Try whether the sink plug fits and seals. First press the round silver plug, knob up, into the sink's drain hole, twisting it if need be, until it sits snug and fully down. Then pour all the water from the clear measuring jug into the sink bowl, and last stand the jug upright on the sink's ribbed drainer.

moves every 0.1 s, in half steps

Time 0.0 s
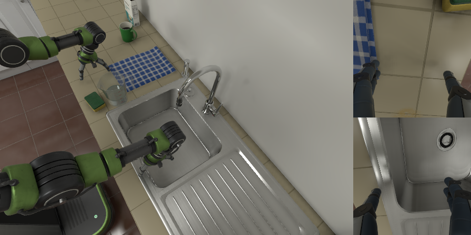C560 R488701310500600500584500554126t500425646i512574647m488574647e435615275 L398701436500600500416500446126t500575645i512426647m488426647e361616383

R497498496 L497498496t500499500i500501500m500501500
R512490503506506496500 L514492502504498495500t500491500i500509500m500509500
R535480515513516491500 L540480513513496491500t500488500i500512500m500512500
R565464527524530483500 L577466524523492484500t500489500i500511500m500511500
R587452535534542476500 L606454528530488479500t500489500i500511500m500511500
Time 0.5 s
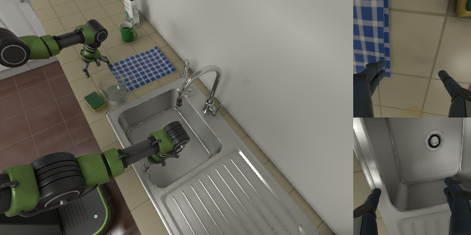C560 R495698313506599508589491544126t500425646i512574647m488574647e436614275 L406698439505600508418509444108t500563646i512438647m488438647e362616382

R593442533542550471500 L627444527534484476500t500489500i500511500m500511500
R585434525548554470500 L635438520535482473500t500489500i500511500m500511500
R568418510550556473500 L637432510535480473500t500489500i500511500m500511500
R548396496553556477500 L635430500533478472500t500489500i500511500m500511500
R525374481551552482500 L632424492532474471500t500489500i500511500m500511500
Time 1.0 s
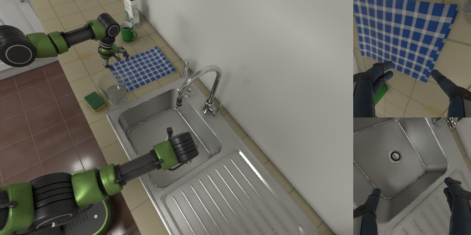C560 R512681318533589533594466500126t500425646i512574647m488574647e432621265 L435686444520592534430537439075t500546646i512455647m488455647e371612379

R508362470549546486500 L629420484529474472500t500489500i500511500m500511500
R493358463546542487500 L626414478525472470500t500489500i500512500m500512500
R486358460545540488500 L624412473522472468500t500488500i500512500m500512500
R480358457545538488500 L619408468519470465500t500488500i500512500m500512500
R479358457545538488500 L617404465517470464500t500496499i500503499m500503499
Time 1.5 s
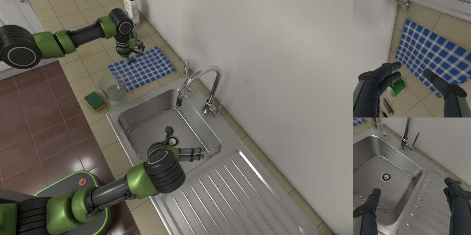C560 R511652311552572546584465460126t500425646i512574647m488574647e420632253 L462668440529579554455561435042t500530646i512471647m488471647e380607374

R474360457544536486500 L611402462514470462500t500486496i500511497m500511497
R472360456544536486500 L608398459513470460500t500497499i500502499m500502499
R471360455544534488500 L606396455510470456500t500487497i500510498m500510498
R469360454544534488500 L600394453506470454500t500502502i500500502m500500502
R469362454545532488500 L597390451503470453500t500494499i500505500m500505500
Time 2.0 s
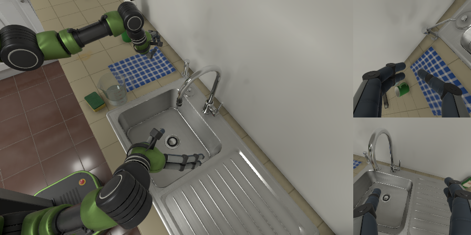C560 R507622302570551550567476430126t500425646i512574647m488574647e410637247 L485646431536564567490575434026t500521644i512478646m488478646e388602368

R468364456545532488500 L594390447500470453500t500505502i500498501m500498501
R470372457543530489500 L590386446496472452500
R472384462537526491500 L585384443495472451500
R475406468532520493500 L580382443491474449500
R480426477525514494500 L578380440487474447500
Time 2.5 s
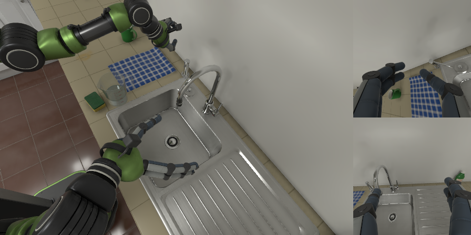C560 R502598293582533547552494415126t500425646i512574647m488574647e404639243 L505622420542553574530569434030t500524645i512477646m488477646e395596362

R485452484516510494500 L573378440486476447500
R491474491 L568378437483478448500
L562384441482482449500
L553392445482484454500
R497498501 L542410454483488461500
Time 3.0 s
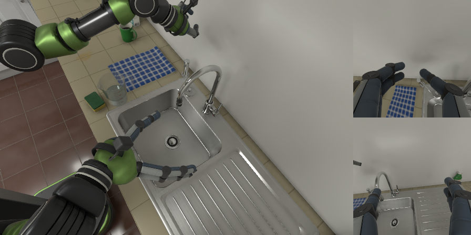C560 R501593292584529546549498413126t500425646i512574647m488574647e403639243 L519598408548546575560544434030t500524645i512477646m488477646e401590356

L530430465488492470500
L517454477492494479500
hold
hold
hold
hold
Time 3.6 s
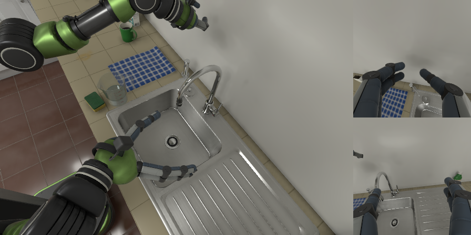C560 R501593292584529546549498413126t500425646i512574647m488574647e403639243 L523591404551543574568534434031t500524645i512477646m488477646e402587354

hold
hold
R494498499 L493496501
R493496501 L491496500
R493496501
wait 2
L495498502
R496500500 L495500502
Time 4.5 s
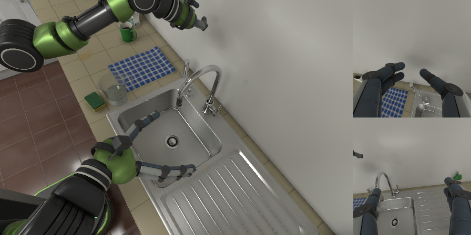C560 R500593292584529546549498413126t500425646i512574647m488574647e403639243 L522591404551543574567534434031t500524645i512477646m488477646e402588354

R496506500e502508501 L495506502e503502504
R496514500e504516502 L496514500e503510504
R497522501e504524500 L496522500e504518502
R497530501e504532500 L496530500e504526502
R497538501e504540502 L496538500e503534504
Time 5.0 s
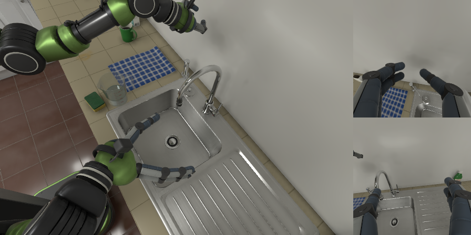C560 R500596292584529546549498413126t500425646i512574647m488574647e403642243 L522594404551544574567534434031t500524645i512477646m488477646e402591354

R496548500e502548501 L496546500e501542503
R496554500e500552500 L496552500e501548503
R496560500e496554500 L496560500e501552503
R497560501e497554501 L496560500e501550503
R497558501e498554499 L496558500e501550503
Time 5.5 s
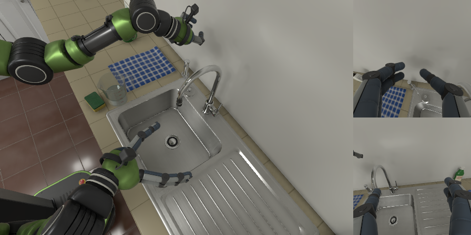C560 R500609292584529546549498413126t500425646i512574647m488574647e402655243 L522607404551544574567534434031t500524645i512477646m488477646e402605354

R497552501e502552501 L496552500e503548504
R496550500e504552502 L496550500e503546504
R496548500e504552502 L497550501e503546504
R496550500e504552502 L497550501e503548504
R497552501e504554502 L496552500e503548504
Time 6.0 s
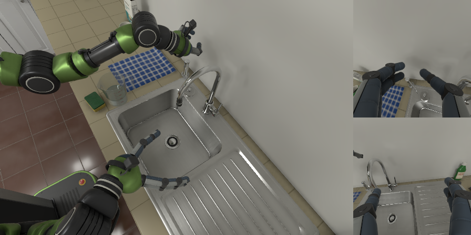C560 R500621292584529546549498413126t500425646i512574647m488574647e402666243 L522618404551543574567534434031t500524645i512477646m488477646e402616354

R497554501e502554501 L496554500e501550503
R497552501e502554501 L496552500e501550503
R496550500e504552502 L496550500e503548504
R496552500e502552501 L496550500e501548503
R496550500e502552501 L496550500e501548503
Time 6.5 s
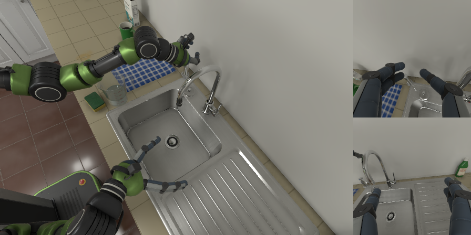C560 R500631292584529546549498413126t500425646i512574647m488574647e402675243 L522629404551543574567534434031t500524645i512477646m488477646e402625354

R497550501e502552501 L496550500e501548503
R497550501e504552502 L497550501e503546504
R497550501e504552500 L496550503e503548504
R497550501e504552500 L496550503e503548504
R497548501e504552500 L496548500e501548503
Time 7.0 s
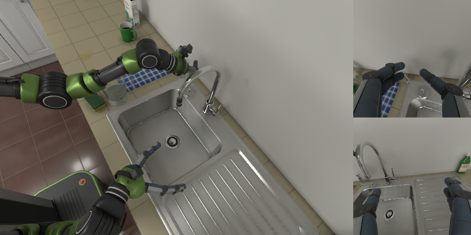C560 R500642292584529546549498413126t500425646i512574647m488574647e402686243 L522640404551543574567534434031t500524645i512477646m488477646e402636354

R496548500e504552500 L496548500e502548501
R496552500e502554501 L496552500e502550501
R496552500e502554501 L496552500e501550503
R497552501e504554502 L496552500e501548503
R497552501e502552501 L496552500e501548503
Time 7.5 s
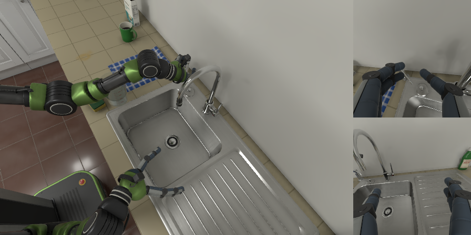C560 R500653292584529546549498413126t500425646i512574647m488574647e402698243 L522651404551543574567534434031t500524645i512477646m488477646e402647354

R497552501e502552501 L497550501e501548503
R497552501e502552501 L497552501e501548503
R497550501e504552502 L497550501e503548504
R497550501e504552502 L496550500e501548503
R497550501e502552501 L496550500e502548501
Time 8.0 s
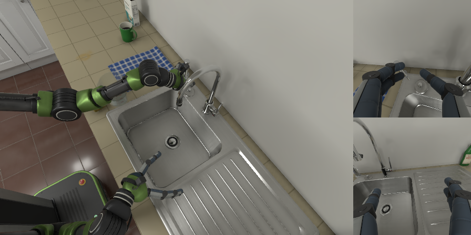C560 R500664292584529546549498413126t500425646i512574647m488574647e402709243 L522662404551543574567534434031t500524645i512477646m488477646e402658354

R496552500e502552501 L496550500e502548501
R496550500e502552501 L496550500e502548501
R496552500e502552501 L497552501e501548503
R497550501e502552501 L497552501e501548503
R497550501e502552501 L497552501e501548503
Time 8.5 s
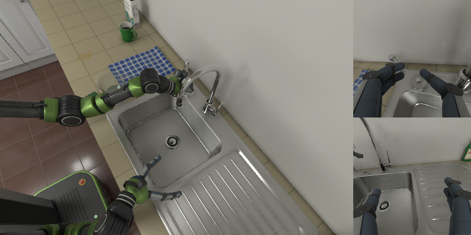C560 R500675292584529546549498413126t500425646i512574647m488574647e402720243 L522673404551543574567534434031t500524645i512477646m488477646e402669354

R497548501e504552500 L496548500e502548501
R497550501e504552500 L496548500e502548501
R498550499e504552500 L496550498e502548501
R498550499e504552500 L498548499e502548501
R498544499e508552502 L498544499e504546502
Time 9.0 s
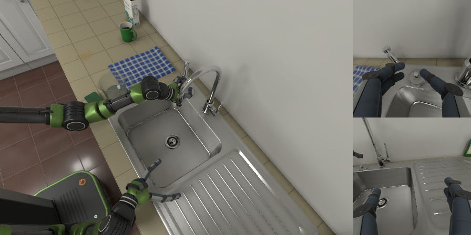C560 R500686292584529546549498413126t500425646i512574647m488574647e402731243 L522684404551543574567534434031t500524645i512477646m488477646e402680354

R497538501e513548502 L497536501e504542502
R497528501e511538501 L496528500e503534504
R496520500e506526501 L496520500e501522503
R496510500 L496512500
hold
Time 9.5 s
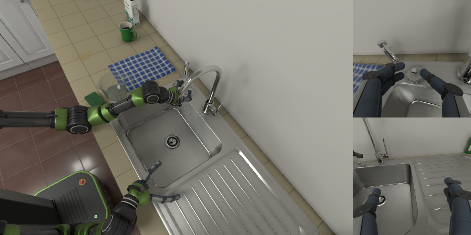C560 R500692292584529546549498413126t500425646i512574647m488574647e403738243 L522690404551543574567534434031t500524645i512477646m488477646e402687354

hold
L497500501
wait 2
R497500501
L496502503
L504514511
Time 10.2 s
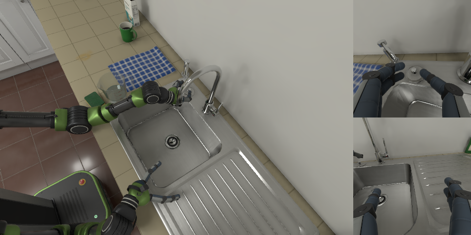C560 R500692292584529546549498413126t500425646i512574647m488574647e403738243 L522690404551543574567534434031t500524645i512477646m488477646e402687354

L510530520
L515542529
L516546532498502499500
L516544532
L515538529
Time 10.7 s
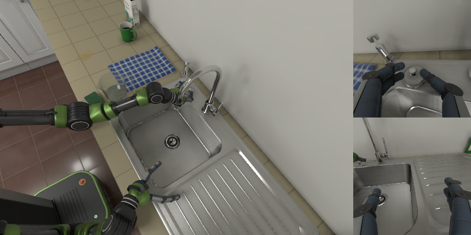C560 R500692292584529546549498413126t500425646i512574647m488574647e403738243 L526699410551544574567533434031t500524645i512477646m488477646e403684357

L510530525
L508520520500500500500
L508514515
L507510512
L503506508
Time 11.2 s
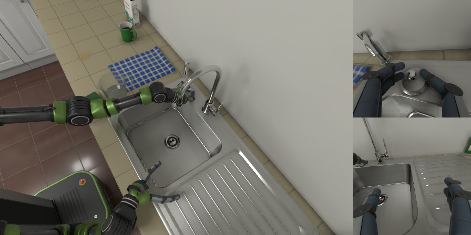C560 R500692292584529546549498413126t500425646i512574647m488574647e403738243 L529703414551544574567533434030t500524645i512477646m488477646e405676359

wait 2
Lt500502501
hold
Lt500501501
Lt500496500i500504500m500504500
L493502501
Lt500495500
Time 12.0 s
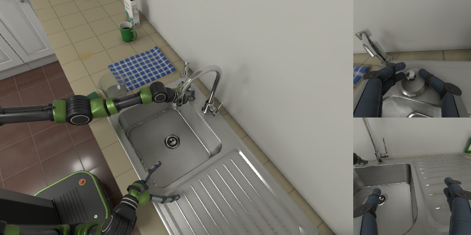C560 R500692292584529546549498413126t500425646i512574647m488574647e403738243 L529703414551544574567533434025t500521645i512479646m488479646e405675359

L491500500t500495500i500504500m500504500
Lt500495500i500504500m500504500
Lt500495500
Lt500495500i500504500m500504500
Lt500501500i500504500m500499500
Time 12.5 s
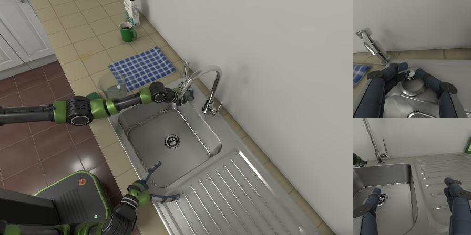C560 R500692292584529546549498413126t500425646i512574647m488574647e403738243 L528703414551544574567533434015t500515646i512484646m488483646e405677359

hold
Li500504501
Li500504500
Li500504500
Li500505500
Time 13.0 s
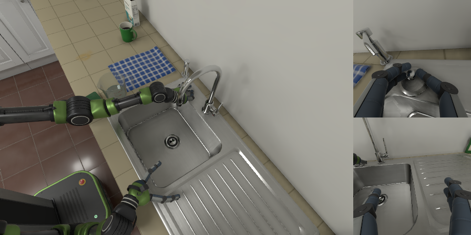C560 R500692292584529546549498413126t500425646i512574647m488574647e403738243 L528703414551544574567533434014t500517645i512490646m488482646e405677359

L495498497497500501500i500505500
L493496497494498504500i500505500
L489496495493498505500t500497499i500502499m500502500
L487496494490496506500t500494498i500503498m500504499
L484498492487496509500
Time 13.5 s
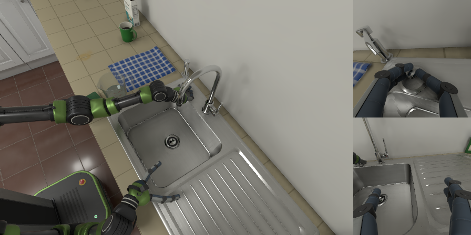C560 R500692292584529546549498413126t500425646i512574647m488574647e403738243 L527703413549549573567532433010t500515645i512494646m488482646e405676359

L482496491484496510500i500502499m500504499
L480496491483496512500t500495499i500503499m500505499
L480496491483494512500t500494498m500506498
L481496493483494512500i500504499
L481496493484494510500t500493498m500507498
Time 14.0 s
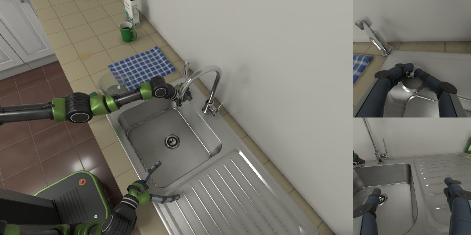C560 R500692292584529546549498413126t500425646i512574647m488574647e403738243 L524703411542561568567530432009t500514645i512495646m488483647e406672360

L483496494485496508500
L485498495488498506500t500493497i500504498m500508497
L488498497491498505500t500492497
L490500497494498504500i500505498m500509497
Lt500491496m500509497
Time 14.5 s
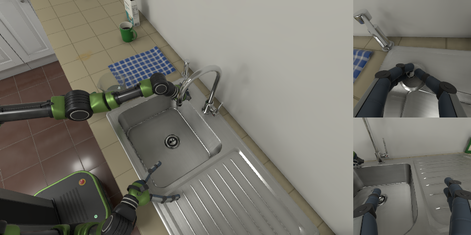C560 R500692292584529546549498413126t500425646i512574647m488574647e403738243 L523702410538567564567528431007t500514645i512496645m488483646e407668361

L494500499t500490496
Lm500509497
hold
hold
L494498499
L494496499
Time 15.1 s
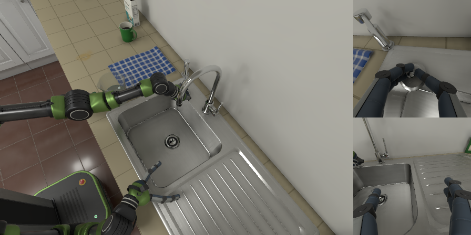C560 R500692292584529546549498413126t500425646i512574647m488574647e403738243 L522702410538567564567528431007t500513645i512496645m488483646e407668361

L496494500
L494490499
L493484492500502500500t500494498i500501500m500507498
L489482481500504500500
L487484463500510500500m500508497
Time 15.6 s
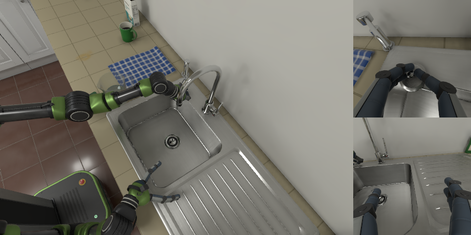C560 R500692292584529546549498413126t500425646i512574647m488574647e403738243 L522700409538567563566528430007t500513645i512496645m488483647e407669360

L483490448500514500500
L479494437500516500500
L481496433500518500500
L482496436500516500500
L483498443500516500500t500492497i500502499m500509497
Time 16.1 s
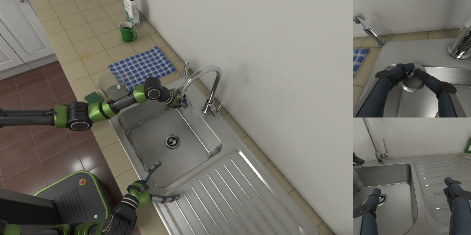C560 R500692292584529546549498413126t500425646i512574647m488574647e403738243 L519700396545567558557528423007t500513645i512496645m488483646e404682356

L486498451500514500500t500494498i500501500
L488498461m500508497
L492496476500506500500
hold
L496498498
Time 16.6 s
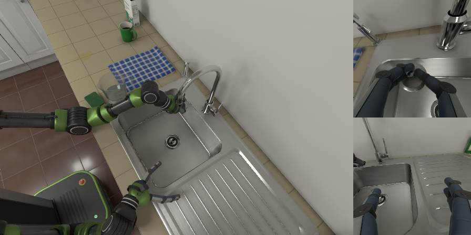C560 R500692292584529546549498413126t500425646i512574647m488574647e403738243 L517700389549567555553528420007t500513645i512496646m488483646e402688353

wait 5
L500496500
hold
hold
hold
hold
R497494501 L496500500
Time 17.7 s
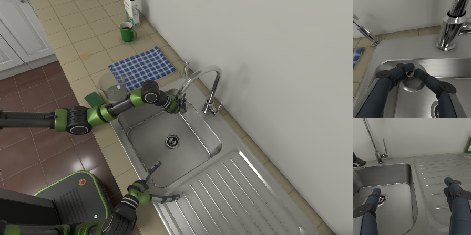C560 R500692292584529546549498413126t500425646i512574647m488574647e403738243 L518699389549567556553528420007t500513645i512496646m488483646e402687353

R497490501e504492502 Le499494502
R497482501e502484501 Le497490501
R497476501e500476500 L497498501e497482501
R497468501e500470500 Le496478500
R497464501e502464501 Le494476499
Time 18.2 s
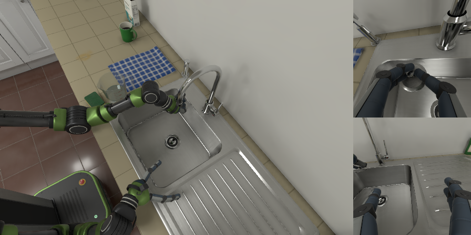C560 R500689292584529546549498413126t500425646i512574647m488574647e403735243 L518700389549567556553528420007t500513645i512496646m488483646e402685353

R497458501e502458501 Le493472501
R498452499e502454501 Le491468500
R496448498e502448501 Li500500501m500509497e491466500
R496444498e502446501 Le491462500
R496444500e502446501 Le491460500
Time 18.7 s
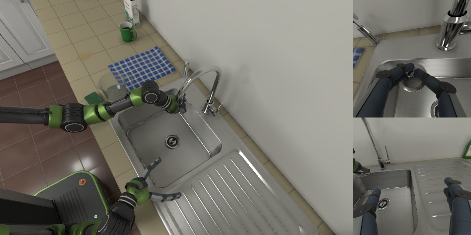C560 R500679292584529546549498413126t500425646i512574647m488574647e404725243 L518700389549568556553528420007t500513645i512496646m488483646e400679353

R497442501e504446502 Le493460501
R497442501e504446502 Le494458499
R497444501e504446502 Le494456499
R497446501e500446500 Le494456499
R497450501e498448499 Le496456500
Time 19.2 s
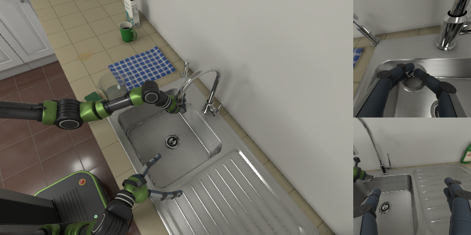C560 R500667292584529546549498413126t500425646i512574647m488574647e404712243 L518700389548568556553528420007t500513645i512496647m488483646e398670352

R497454501e498452499 Le496458500
R497460501e500458500 Le497462501
R497466501e502466501 L496496500e499466502
R497472501e502472501 Le499472502
R496478500e502480501
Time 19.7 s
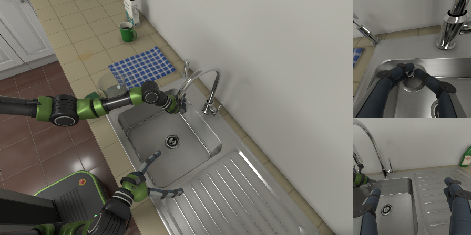C560 R500660292584529546549498413126t500425646i512574647m488574647e403706243 L518700389549568556553528420007t500513645i512496647m488483646e397664352

R496484500e502488501 L497496501
hold
hold
hold
R497498501 L488500483495512502500
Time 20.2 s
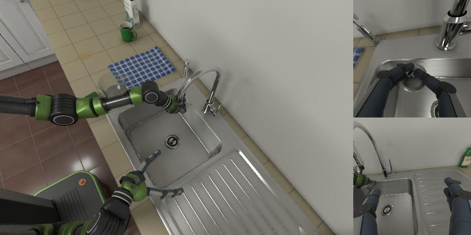C560 R500658292584529546549498413126t500425646i512574647m488574647e403704243 L518700389549568556553528420007t500513645i512496647m488483646e397663352

L481506466491524505500
L470528446490540506500
L469548434490552506500i500501499
L469574425492558503500t500493497i500502498m500510496
L473586421495558502500t500492497m500511496
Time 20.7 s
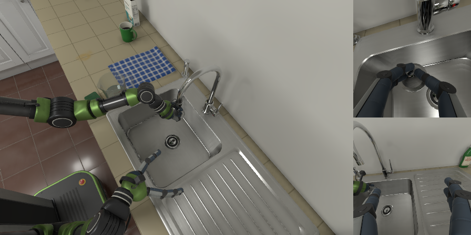C560 R500658292584529546549498413126t500425646i512574647m488574647e403704243 L514707378559572537528525407006t500513645i512496646m488483646e392670352

L474594419499554497500i500502499
L474596419502550496500t500491497i500503499
L471596422503546493500t500493497i500502499m500510496
L470594428505540489500t500495498i500501500m500509497
L473592445505530489500
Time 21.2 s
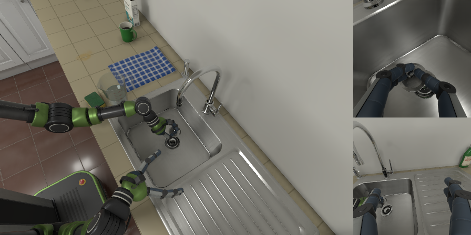C560 R500658292584529546549498413126t500425646i512574647m488574647e403704243 L509727361570570514494526404006t500513645i512496646m488483646e387677350

L479584466504518491500
L488570483t500494498
L493554492
L496532498
hold
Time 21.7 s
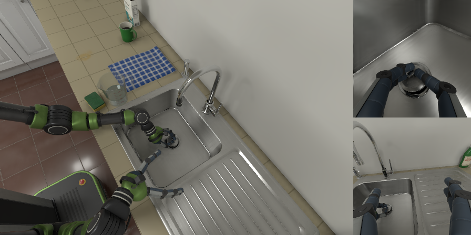C560 R500658292584529546549498413126t500425646i512574647m488574647e403704243 L507742357574567510488528405007t500513645i512496646m488483646e386678349

hold
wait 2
L496498500
L495502502
L495506502
L495510502
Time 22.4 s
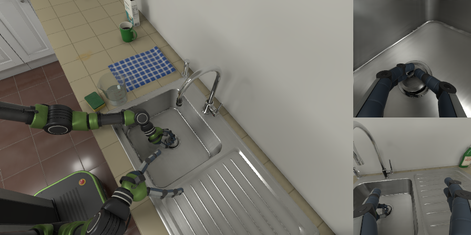C560 R500658292584529546549498413126t500425646i512574647m488574647e403704243 L507743357574567510488528405007t500513645i512496646m488483646e386678349

L497510501
L497510501
L497512501
L496512500
L496514500
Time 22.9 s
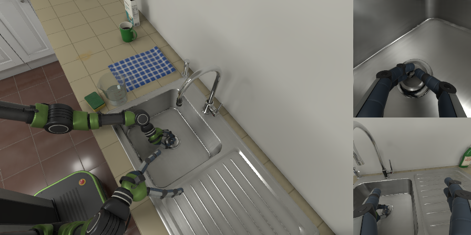C560 R500658292584529546549498413126t500425646i512574647m488574647e403704243 L507745357574567510488528405006t500513645i512497646m488483646e387677349

L496514498
L496518498t500492497m500510496
L496524500t500491497i500501500m500511496
L499500502500500500500t500491496
L497500501499500502500t500491496i500505498m500508498
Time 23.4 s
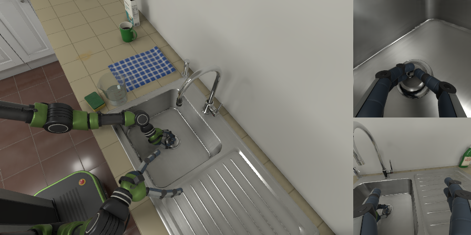C560 R500658292584529546549498413126t500425646i512574647m488574647e403704243 L507746357575566510488528405006t500513645i512496645m488484646e388676349

hold
hold
L496500500
hold
Lt500492497
L494498499499500502500t500496499i500502499m500504499
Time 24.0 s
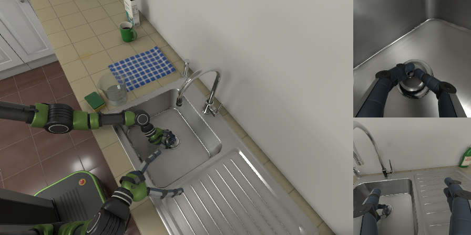C560 R500658292584529546549498413126t500425646i512574647m488574647e403704243 L507745357574566510488528405006t500513644i512496645m488483647e387677349

L494496499t500501500i500499500m500499500
L495494497t500502500i500498500m500498500
L496494498t500503500i500497500m500497500
Lt500504500i500496500m500496500
L497494501t500510500i500483501m500491500
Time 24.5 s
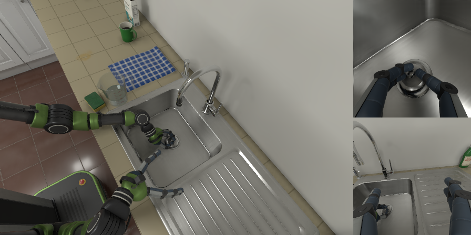C560 R500658292584529546549498413126t500425646i512574647m488574647e403704243 L507745357574567510488527405012t500516645i512494645m488480647e387677349

L497492501t500518501i500476502m500484500
L497490501t500524501i500474502m500477500
R483504516500496500500 L496486500t500527501i500470501m500474500
R465510536500492500500 L496482500t500528500i500469500m500472500
R440518565500486500500 L497464501t500528499i500469499m500476500
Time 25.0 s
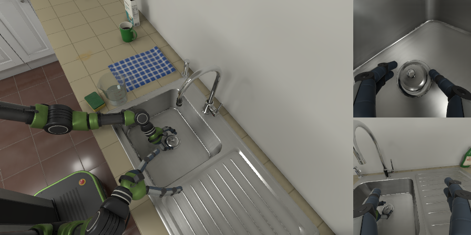C560 R498659294583529547550498414126t500425646i512574647m488574647e402705243 L506743357574567510488527405078t500548646i512456648m488450648e386678349

R419522586500482500500 L497442501t500527499i500473499m500477499
R406526599501478498500 L489410510503500504500i500483500m500484499
R402528604500476500500 L473384525509500509500i500488499m500491499
R399530605502474501500 L457366539515500511500
R399530605502474501500 L443360550518498513500
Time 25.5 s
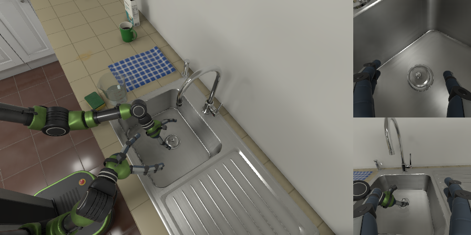C560 R480665314575529559562498422126t500425646i512574647m488574647e390707244 L503725360571569512486531406126t500575645i512427647m488426647e382682349

R399532605502474501500 L433364557517496510500
R397530604500474500500 L428368563514494507500
R397530604500474500500 L423374568511494501500
R395530603501474498500 L422378576506494496500
R395532603501474498500 L418384583500496491500
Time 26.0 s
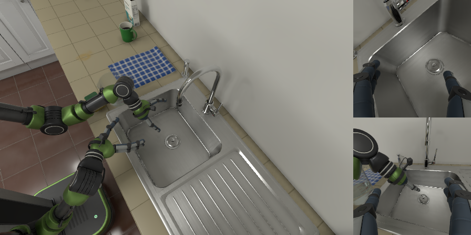C560 R459671336564529571575498434126t500425646i512574647m488574647e382707243 L489698373569570521488539409126t500575645i512427647m488426647e377685352

R396530601503474499500 L418390589497498488500
R398530602503474499500 L417396595493498481500
R399530605503474499500 L416400597491498478500
R401530606503476499500 L415404599486496473500
R406528608503480499500 L414406601484496473500
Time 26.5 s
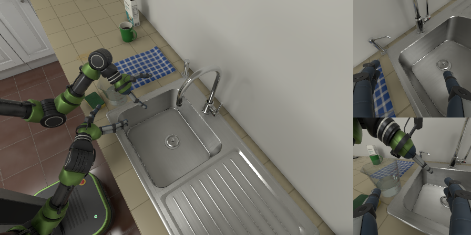C560 R437678358550527582585498448126t500425646i512574647m488574647e381707243 L472676392577561519495535407126t500575645i512427647m488426647e370687363

R421524606503484499500 L412410600482494472500
R437518603504490500500 L408412600482492472500
R459514587506494501500 L403414596482488472500
R475508570506498501500 L400414594483486474500
R488504543 L396416588484484479500
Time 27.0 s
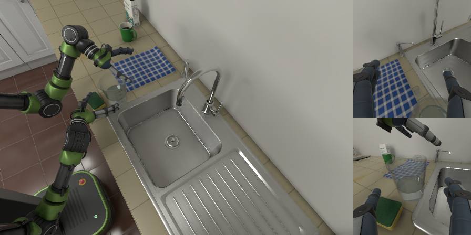C560 R425682378545525586589499454126t500425646i512574647m488574647e384707251 L453658413587547518507523403126t500575645i512427647m488426647e360687375

R494500522 L393418584484480482500
L391420581484478482500
L391420581484476482500
L396424574484474483500
L404430567485474484500
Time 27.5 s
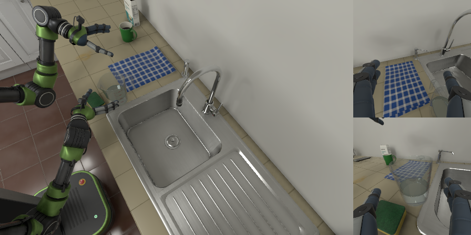C560 R424682381545524586589500454126t500425646i512574647m488574647e385706253 L428639433589537528527508404126t500575645i512427647m488426647e348685388

L420444551488478488500
L438456537491484491500
L461472521495490496500
hold
L493494501
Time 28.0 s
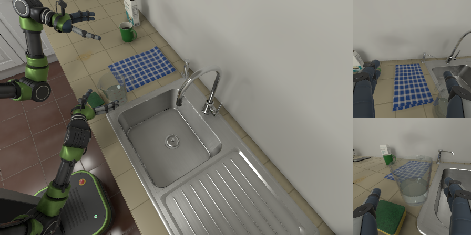C560 R424682381545524586589500454126t500425646i512574647m488574647e385706253 L418632439587535534536502407126t500575645i512427647m488426647e344683391

hold
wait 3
R500498496 L500498496
R503498495 L501498494
hold
L501498494
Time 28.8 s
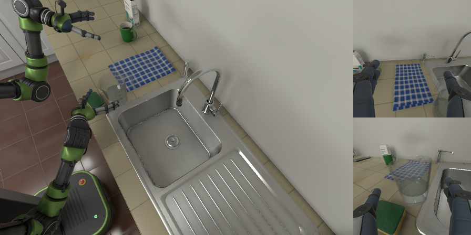C560 R425682381545524586589500454126t500425646i512574647m488574647e385706253 L418632439587534534536502407126t500575645i512427647m488426647e344683391

hold
hold
R501500498
R508508511
R518518526500498500500
R525524541500496500500
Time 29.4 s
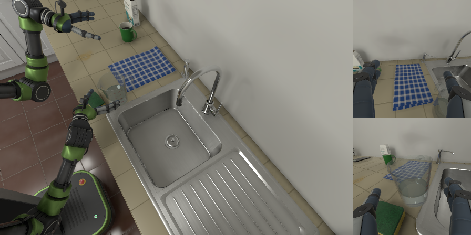C560 R426683383544524586589500454126t500425646i512574647m488574647e385706255 L418632439587534534536502407126t500575645i512427647m488426647e344683391

R530528548
R530526552502496501500
R530522552
R525518545
R520512536
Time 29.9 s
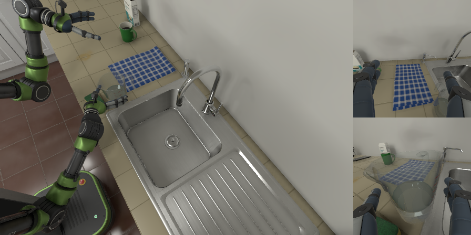C560 R432689395542524587590500456126t500425646i512574647m488574647e390703264 L418632439587534534536502407126t500575645i512427647m488426647e344683391

R511508523
hold
hold
hold
hold
Rt500505500i500495500m500495500
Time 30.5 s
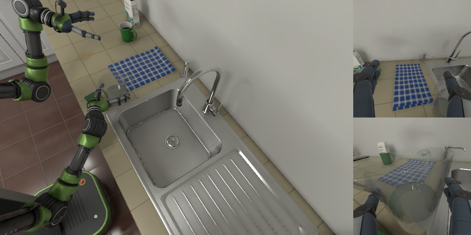C560 R433690397542524587590500456126t500426646i512573647m488573647e391703266 L418632439587534534536502407126t500575645i512427647m488426647e344683391

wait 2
Rt500504500i500496500m500496500
Rt500504500i500496500m500496500
Rt500504500i500496500m500496500
Rt500504500i500496500m500496500
Rt500504500i500496500m500496500
Rt500504500i500496500m500496500
Rt500499500i500496500m500496500
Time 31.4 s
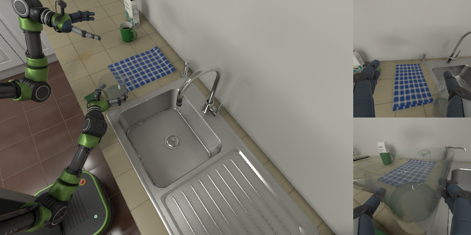C560 R433690397542524587590500456107t500437646i512561647m488561647e391703266 L418632439587534534536502407126t500575645i512427647m488426647e344683391

Ri500496500m500496500
Rt500505501i500498500m500498500
Rt500519502i500488502m500489502
Rt500532501i500479502m500480502
R499488497t500534500i500474501m500475501
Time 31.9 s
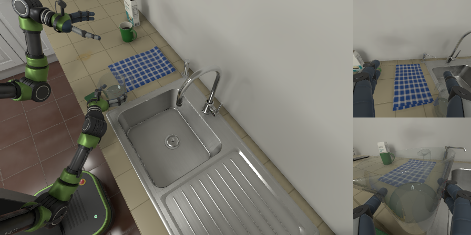C560 R433690397542524587590500456103t500440646i512560647m488559647e391703266 L418632439587534534536502407126t500575645i512427647m488426647e344683391

R500472496t500533499i500472500m500473500
R506450492501502498500m500472500
R512428484500506496500
R527432466498512490500
R548450445497520483500
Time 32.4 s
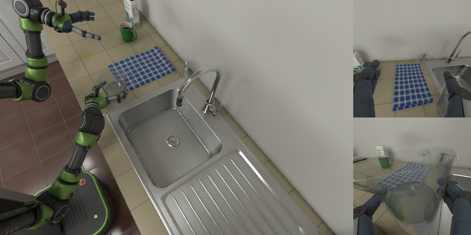C560 R436680394546524585588497453102t500440645i512559647m488559647e392702267 L418632439587534534536502407126t500575645i512427647m488426647e344683391

R565472429495526478500
R574486420492530474500
R576490419492532474500
R575492418492534474500
R575492418492534474500
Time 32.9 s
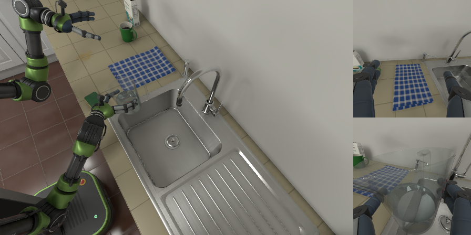C560 R452678378567518572574480436102t500440645i512559647m488559647e391704261 L418632439587534534536502407126t500575645i512427647m488426647e344683391

R575492418491534473500
R575492416490534475500
R575492416490534475500
R574492415490534475500
R574490415490534475500
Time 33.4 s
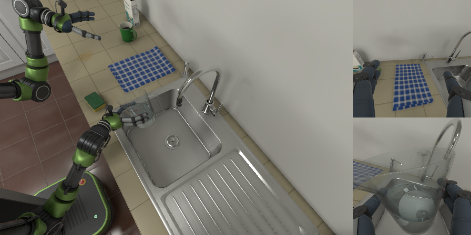C560 R471677360586507550549461422102t500439645i512559647m488558647e388706254 L418632439587534534536502407126t500575645i512427647m488426647e344683391

R574490415487534476500
R574490415487534476500
R573492417486534478500
R569492420488534479500
R564492426487530481500m500474500
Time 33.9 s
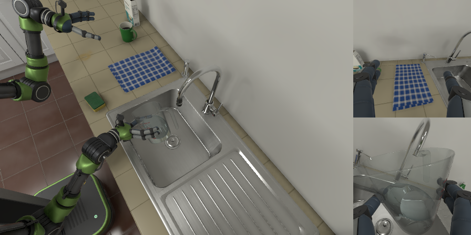C560 R485675344595498531525449418102t500439645i512559647m488558647e388706252 L418632439587534534536502407126t500575645i512427647m488426647e344683391

R558492435488526483500
R548494445491522487500
R539494456492518489500
R524494469495512493500
R513494482
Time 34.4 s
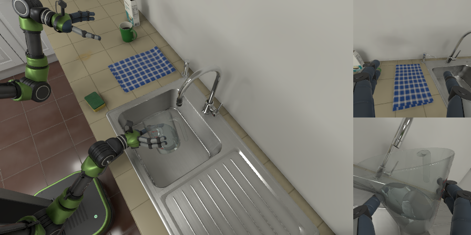C560 R494675334598491518510442419102t500439645i512559647m488558647e389706251 L418632439587534534536502407126t500575645i512427647m488426647e344683391

R504496491
R500496496501502498500
hold
hold
hold
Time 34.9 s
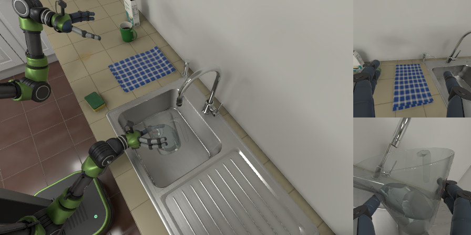C560 R494674334598491517509443419102t500439645i512559647m488558647e389706251 L418632439587534534536502407126t500575645i512427647m488426647e344683391

R499500497494500495500
R500502496485500489500
R500504496479500483500
R500504496475500479500
R499504497473500478500t500534500i500474500m500475500
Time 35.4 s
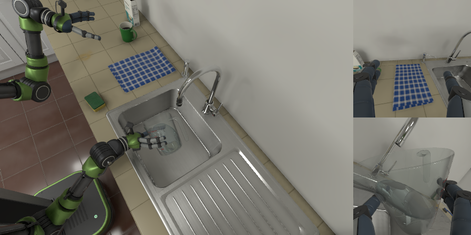C560 R495676334597484518503433426102t500439645i512559647m488558647e388706251 L418632439587534534536502407126t500575645i512427647m488426647e344683391

R499504497473500478500
R496504498473500478500t500536499i500473500m500474500
R496502500475500479500
R496500500476500480500
R497500501478500481500
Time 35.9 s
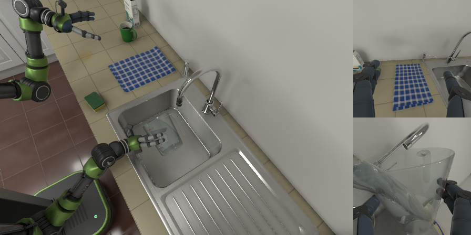C560 R494676334594473523491421440102t500439645i512559647m488558647e387707249 L418632439587534534536502407126t500575645i512427647m488426647e344683391

R497500501479500483500
R496500500479500483500
R495498502479500483500
R495498502479500483500
R494498504479500483500
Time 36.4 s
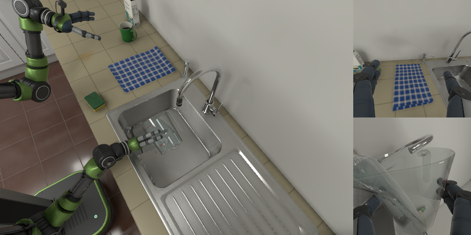C560 R493677335590465527481414452102t500439645i512559647m488558647e386707249 L418632439587534534536502407126t500575645i512427647m488426647e344683391

R494498504479500483500
R493498505478500481500
R493496505480500482500
R493494505480500482500
R493494505479500483500
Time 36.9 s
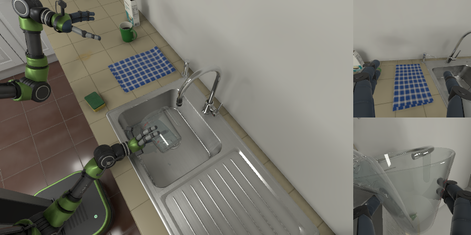C560 R492676337585459533470411466102t500439645i512559647m488558647e386707248 L418632439587534534536502407126t500575645i512427647m488426647e344683391

R492492507477500483500
R492488507477500483500
R489486508479500483500
R489484508479500483500
R489486508479500483500
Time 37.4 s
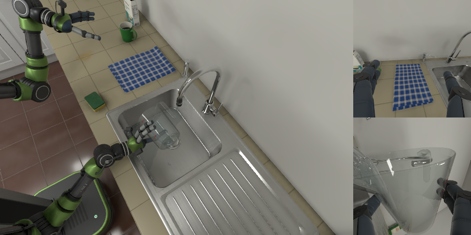C560 R490674339579454540459411480102t500440645i512559647m488559647e386707248 L418632439587534534536502407126t500575645i512427647m488426647e344683391

R491486509479500483500
R491486509480500482500
R491486509480500482500
R489488508481500484500
R490490506484500488500
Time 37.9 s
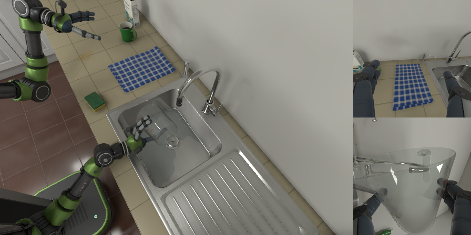C560 R488672342573451547448415493102t500440645i512559647m488559647e386707249 L418632439587534534536502407126t500575645i512427647m488426647e344683391

hold
hold
hold
hold
hold
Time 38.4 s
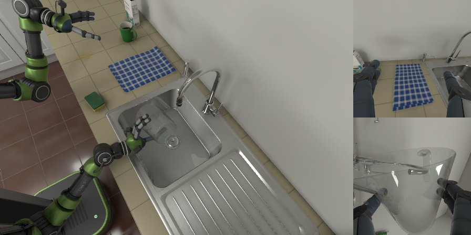C560 R487671342572451549446416496102t500440645i512559647m488559647e386707249 L418632439587534534536502407126t500575645i512427647m488426647e344683391

hold
hold
hold
hold
hold
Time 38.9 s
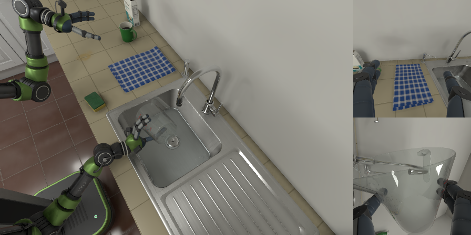C560 R487671342572451549446416496102t500440645i512559647m488559647e386707249 L418632439587534534536502407126t500575645i512427647m488426647e344683391

hold
hold
hold
hold
hold
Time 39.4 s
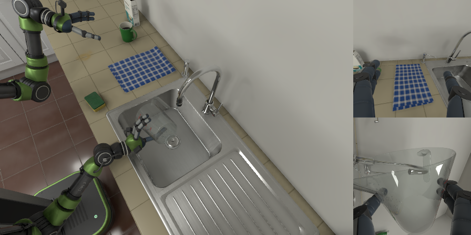C560 R487671342572451549446416496102t500440645i512559647m488559647e386707249 L418632439587534534536502407126t500575645i512427647m488426647e344683391

hold
hold
hold
R511500481514502507500
R525502461529506514500
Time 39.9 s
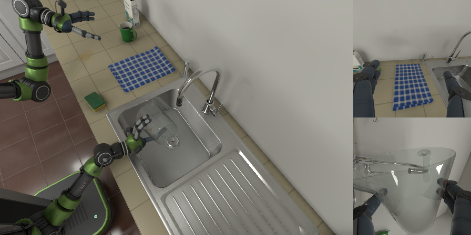C560 R488671341574451547448415493102t500440645i512559647m488559647e386707249 L418632439587534534536502407126t500575645i512427647m488426647e344683391

R540504439548510525500
R550506424559512530500
R555506418566514534500
R556508416570516534500
R556506416570516534500
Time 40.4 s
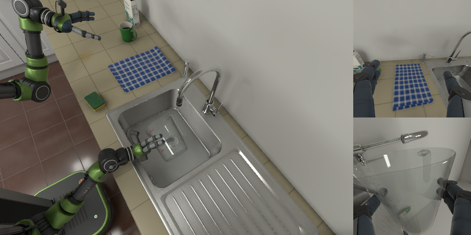C560 R499673325587455518465416459102t500440645i512559647m488559647e387707248 L418632439587534534536502407126t500575645i512427647m488426647e344683391

R556506416571516532500
R557506412571518532500
R557508412572520530500
R559508409570520529500
R562508408571522527500
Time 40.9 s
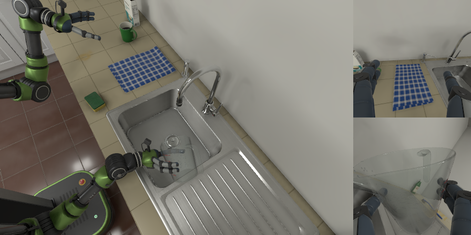C560 R512676307596475487474439425102t500440645i512559647m488559647e390706249 L418632439587534534536502407126t500575645i512427647m488426647e344683391

R564508404572524526500
R565508400573526524500
R568510395571526523500
R570510390569528522500
R570510385566528520500
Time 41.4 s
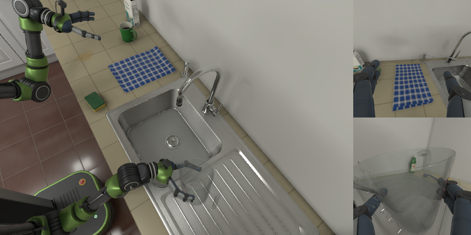C560 R527679285593506464466478409102t500440645i512559647m488559647e398705251 L418632439587534534536502407126t500575645i512427647m488426647e344683391

R569514389560528518500
R554530410545524513500
R536544439530516508500
R516550468516510503500
R505542485
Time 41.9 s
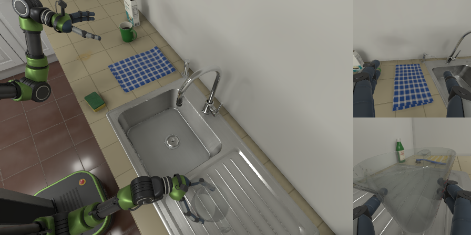C560 R536687270586524456454500411102t500440645i512559647m488559647e404703250 L418632439587534534536502407126t500575645i512427647m488426647e344683391

R500532496
R498522499
R498514499
hold
hold
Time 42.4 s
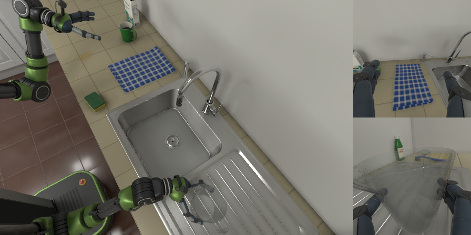C560 R536691270586524455454500411102t500440645i512559647m488559647e403704249 L418632439587534534536502407126t500575645i512427647m488426647e344683391

hold
hold
Rt500533499i500473500
Rt500516501i500487501m500487501
R496498498t500499500i500500501m500501500
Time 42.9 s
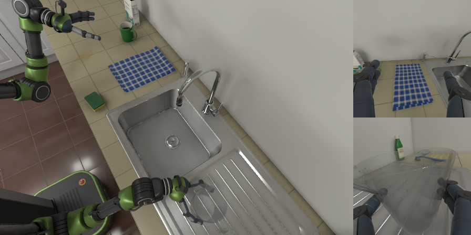C560 R536691270586524455454500411103t500440645i512560646m488559647e403704249 L418632439587534534536502407126t500575645i512427647m488426647e344683391

Rt500498500i500501500m500501500
R496498500t500497500i500503500m500503500
R495496502t500497500i500503500m500503500
R489494504t500491500i500509500m500509500
R472490511t500489501i500510501m500509501
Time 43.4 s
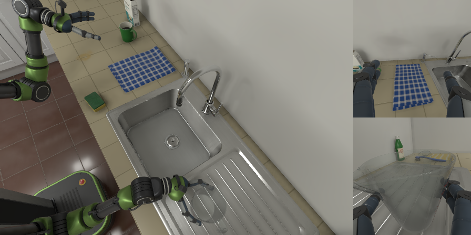C560 R535690271586524455454500411119t500432645i512568647m488567647e403704249 L418632439587534534536502407126t500575645i512427647m488426647e344683391

R455484521i500509500m500509500
R432472532i500504500
R417460540
R410450544500500500500
R416448542
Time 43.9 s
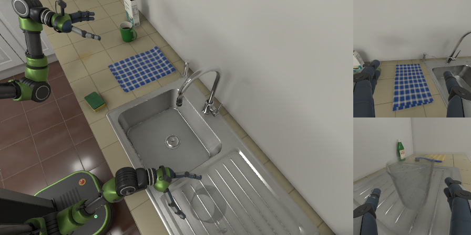C560 R520683279586524456454500411126t500425645i512574647m488574646e396706249 L418632439587534534536502407126t500575645i512427647m488426647e344683391

R430454535
R446464525
R467478513
hold
hold
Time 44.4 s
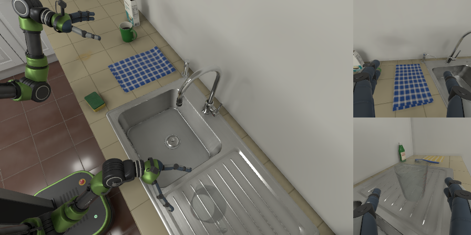C560 R511678283586524455454500411126t500425645i512574647m488574646e392706249 L418632439587534534536502407126t500575645i512427647m488426647e344683391

hold
hold
hold
hold
hold
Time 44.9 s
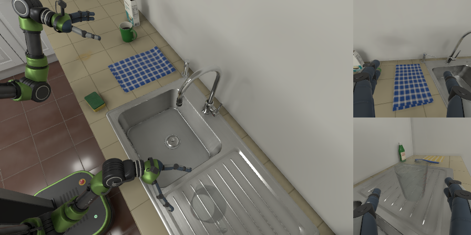C560 R511678283586524455454500411126t500425645i512574647m488574646e393706249 L418632439587534534536502407126t500575645i512427647m488426647e344683391

hold
hold
hold
hold
hold
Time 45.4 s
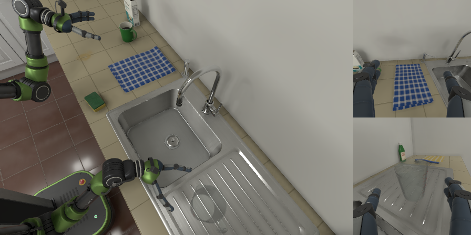C560 R511678283586524455454500411126t500425645i512574647m488574646e393706249 L418632439587534534536502407126t500575645i512427647m488426647e344683391

hold
hold
hold
hold
hold
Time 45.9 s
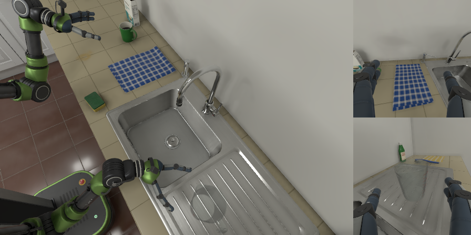C560 R511678283586524455454500411126t500425645i512574647m488574646e393706249 L418632439587534534536502407126t500575645i512427647m488426647e344683391

hold
hold
hold
hold
hold
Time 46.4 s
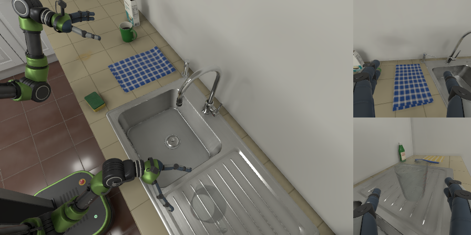C560 R511678283586524455454500411126t500425645i512574647m488574646e393706249 L418632439587534534536502407126t500575645i512427647m488426647e344683391

done
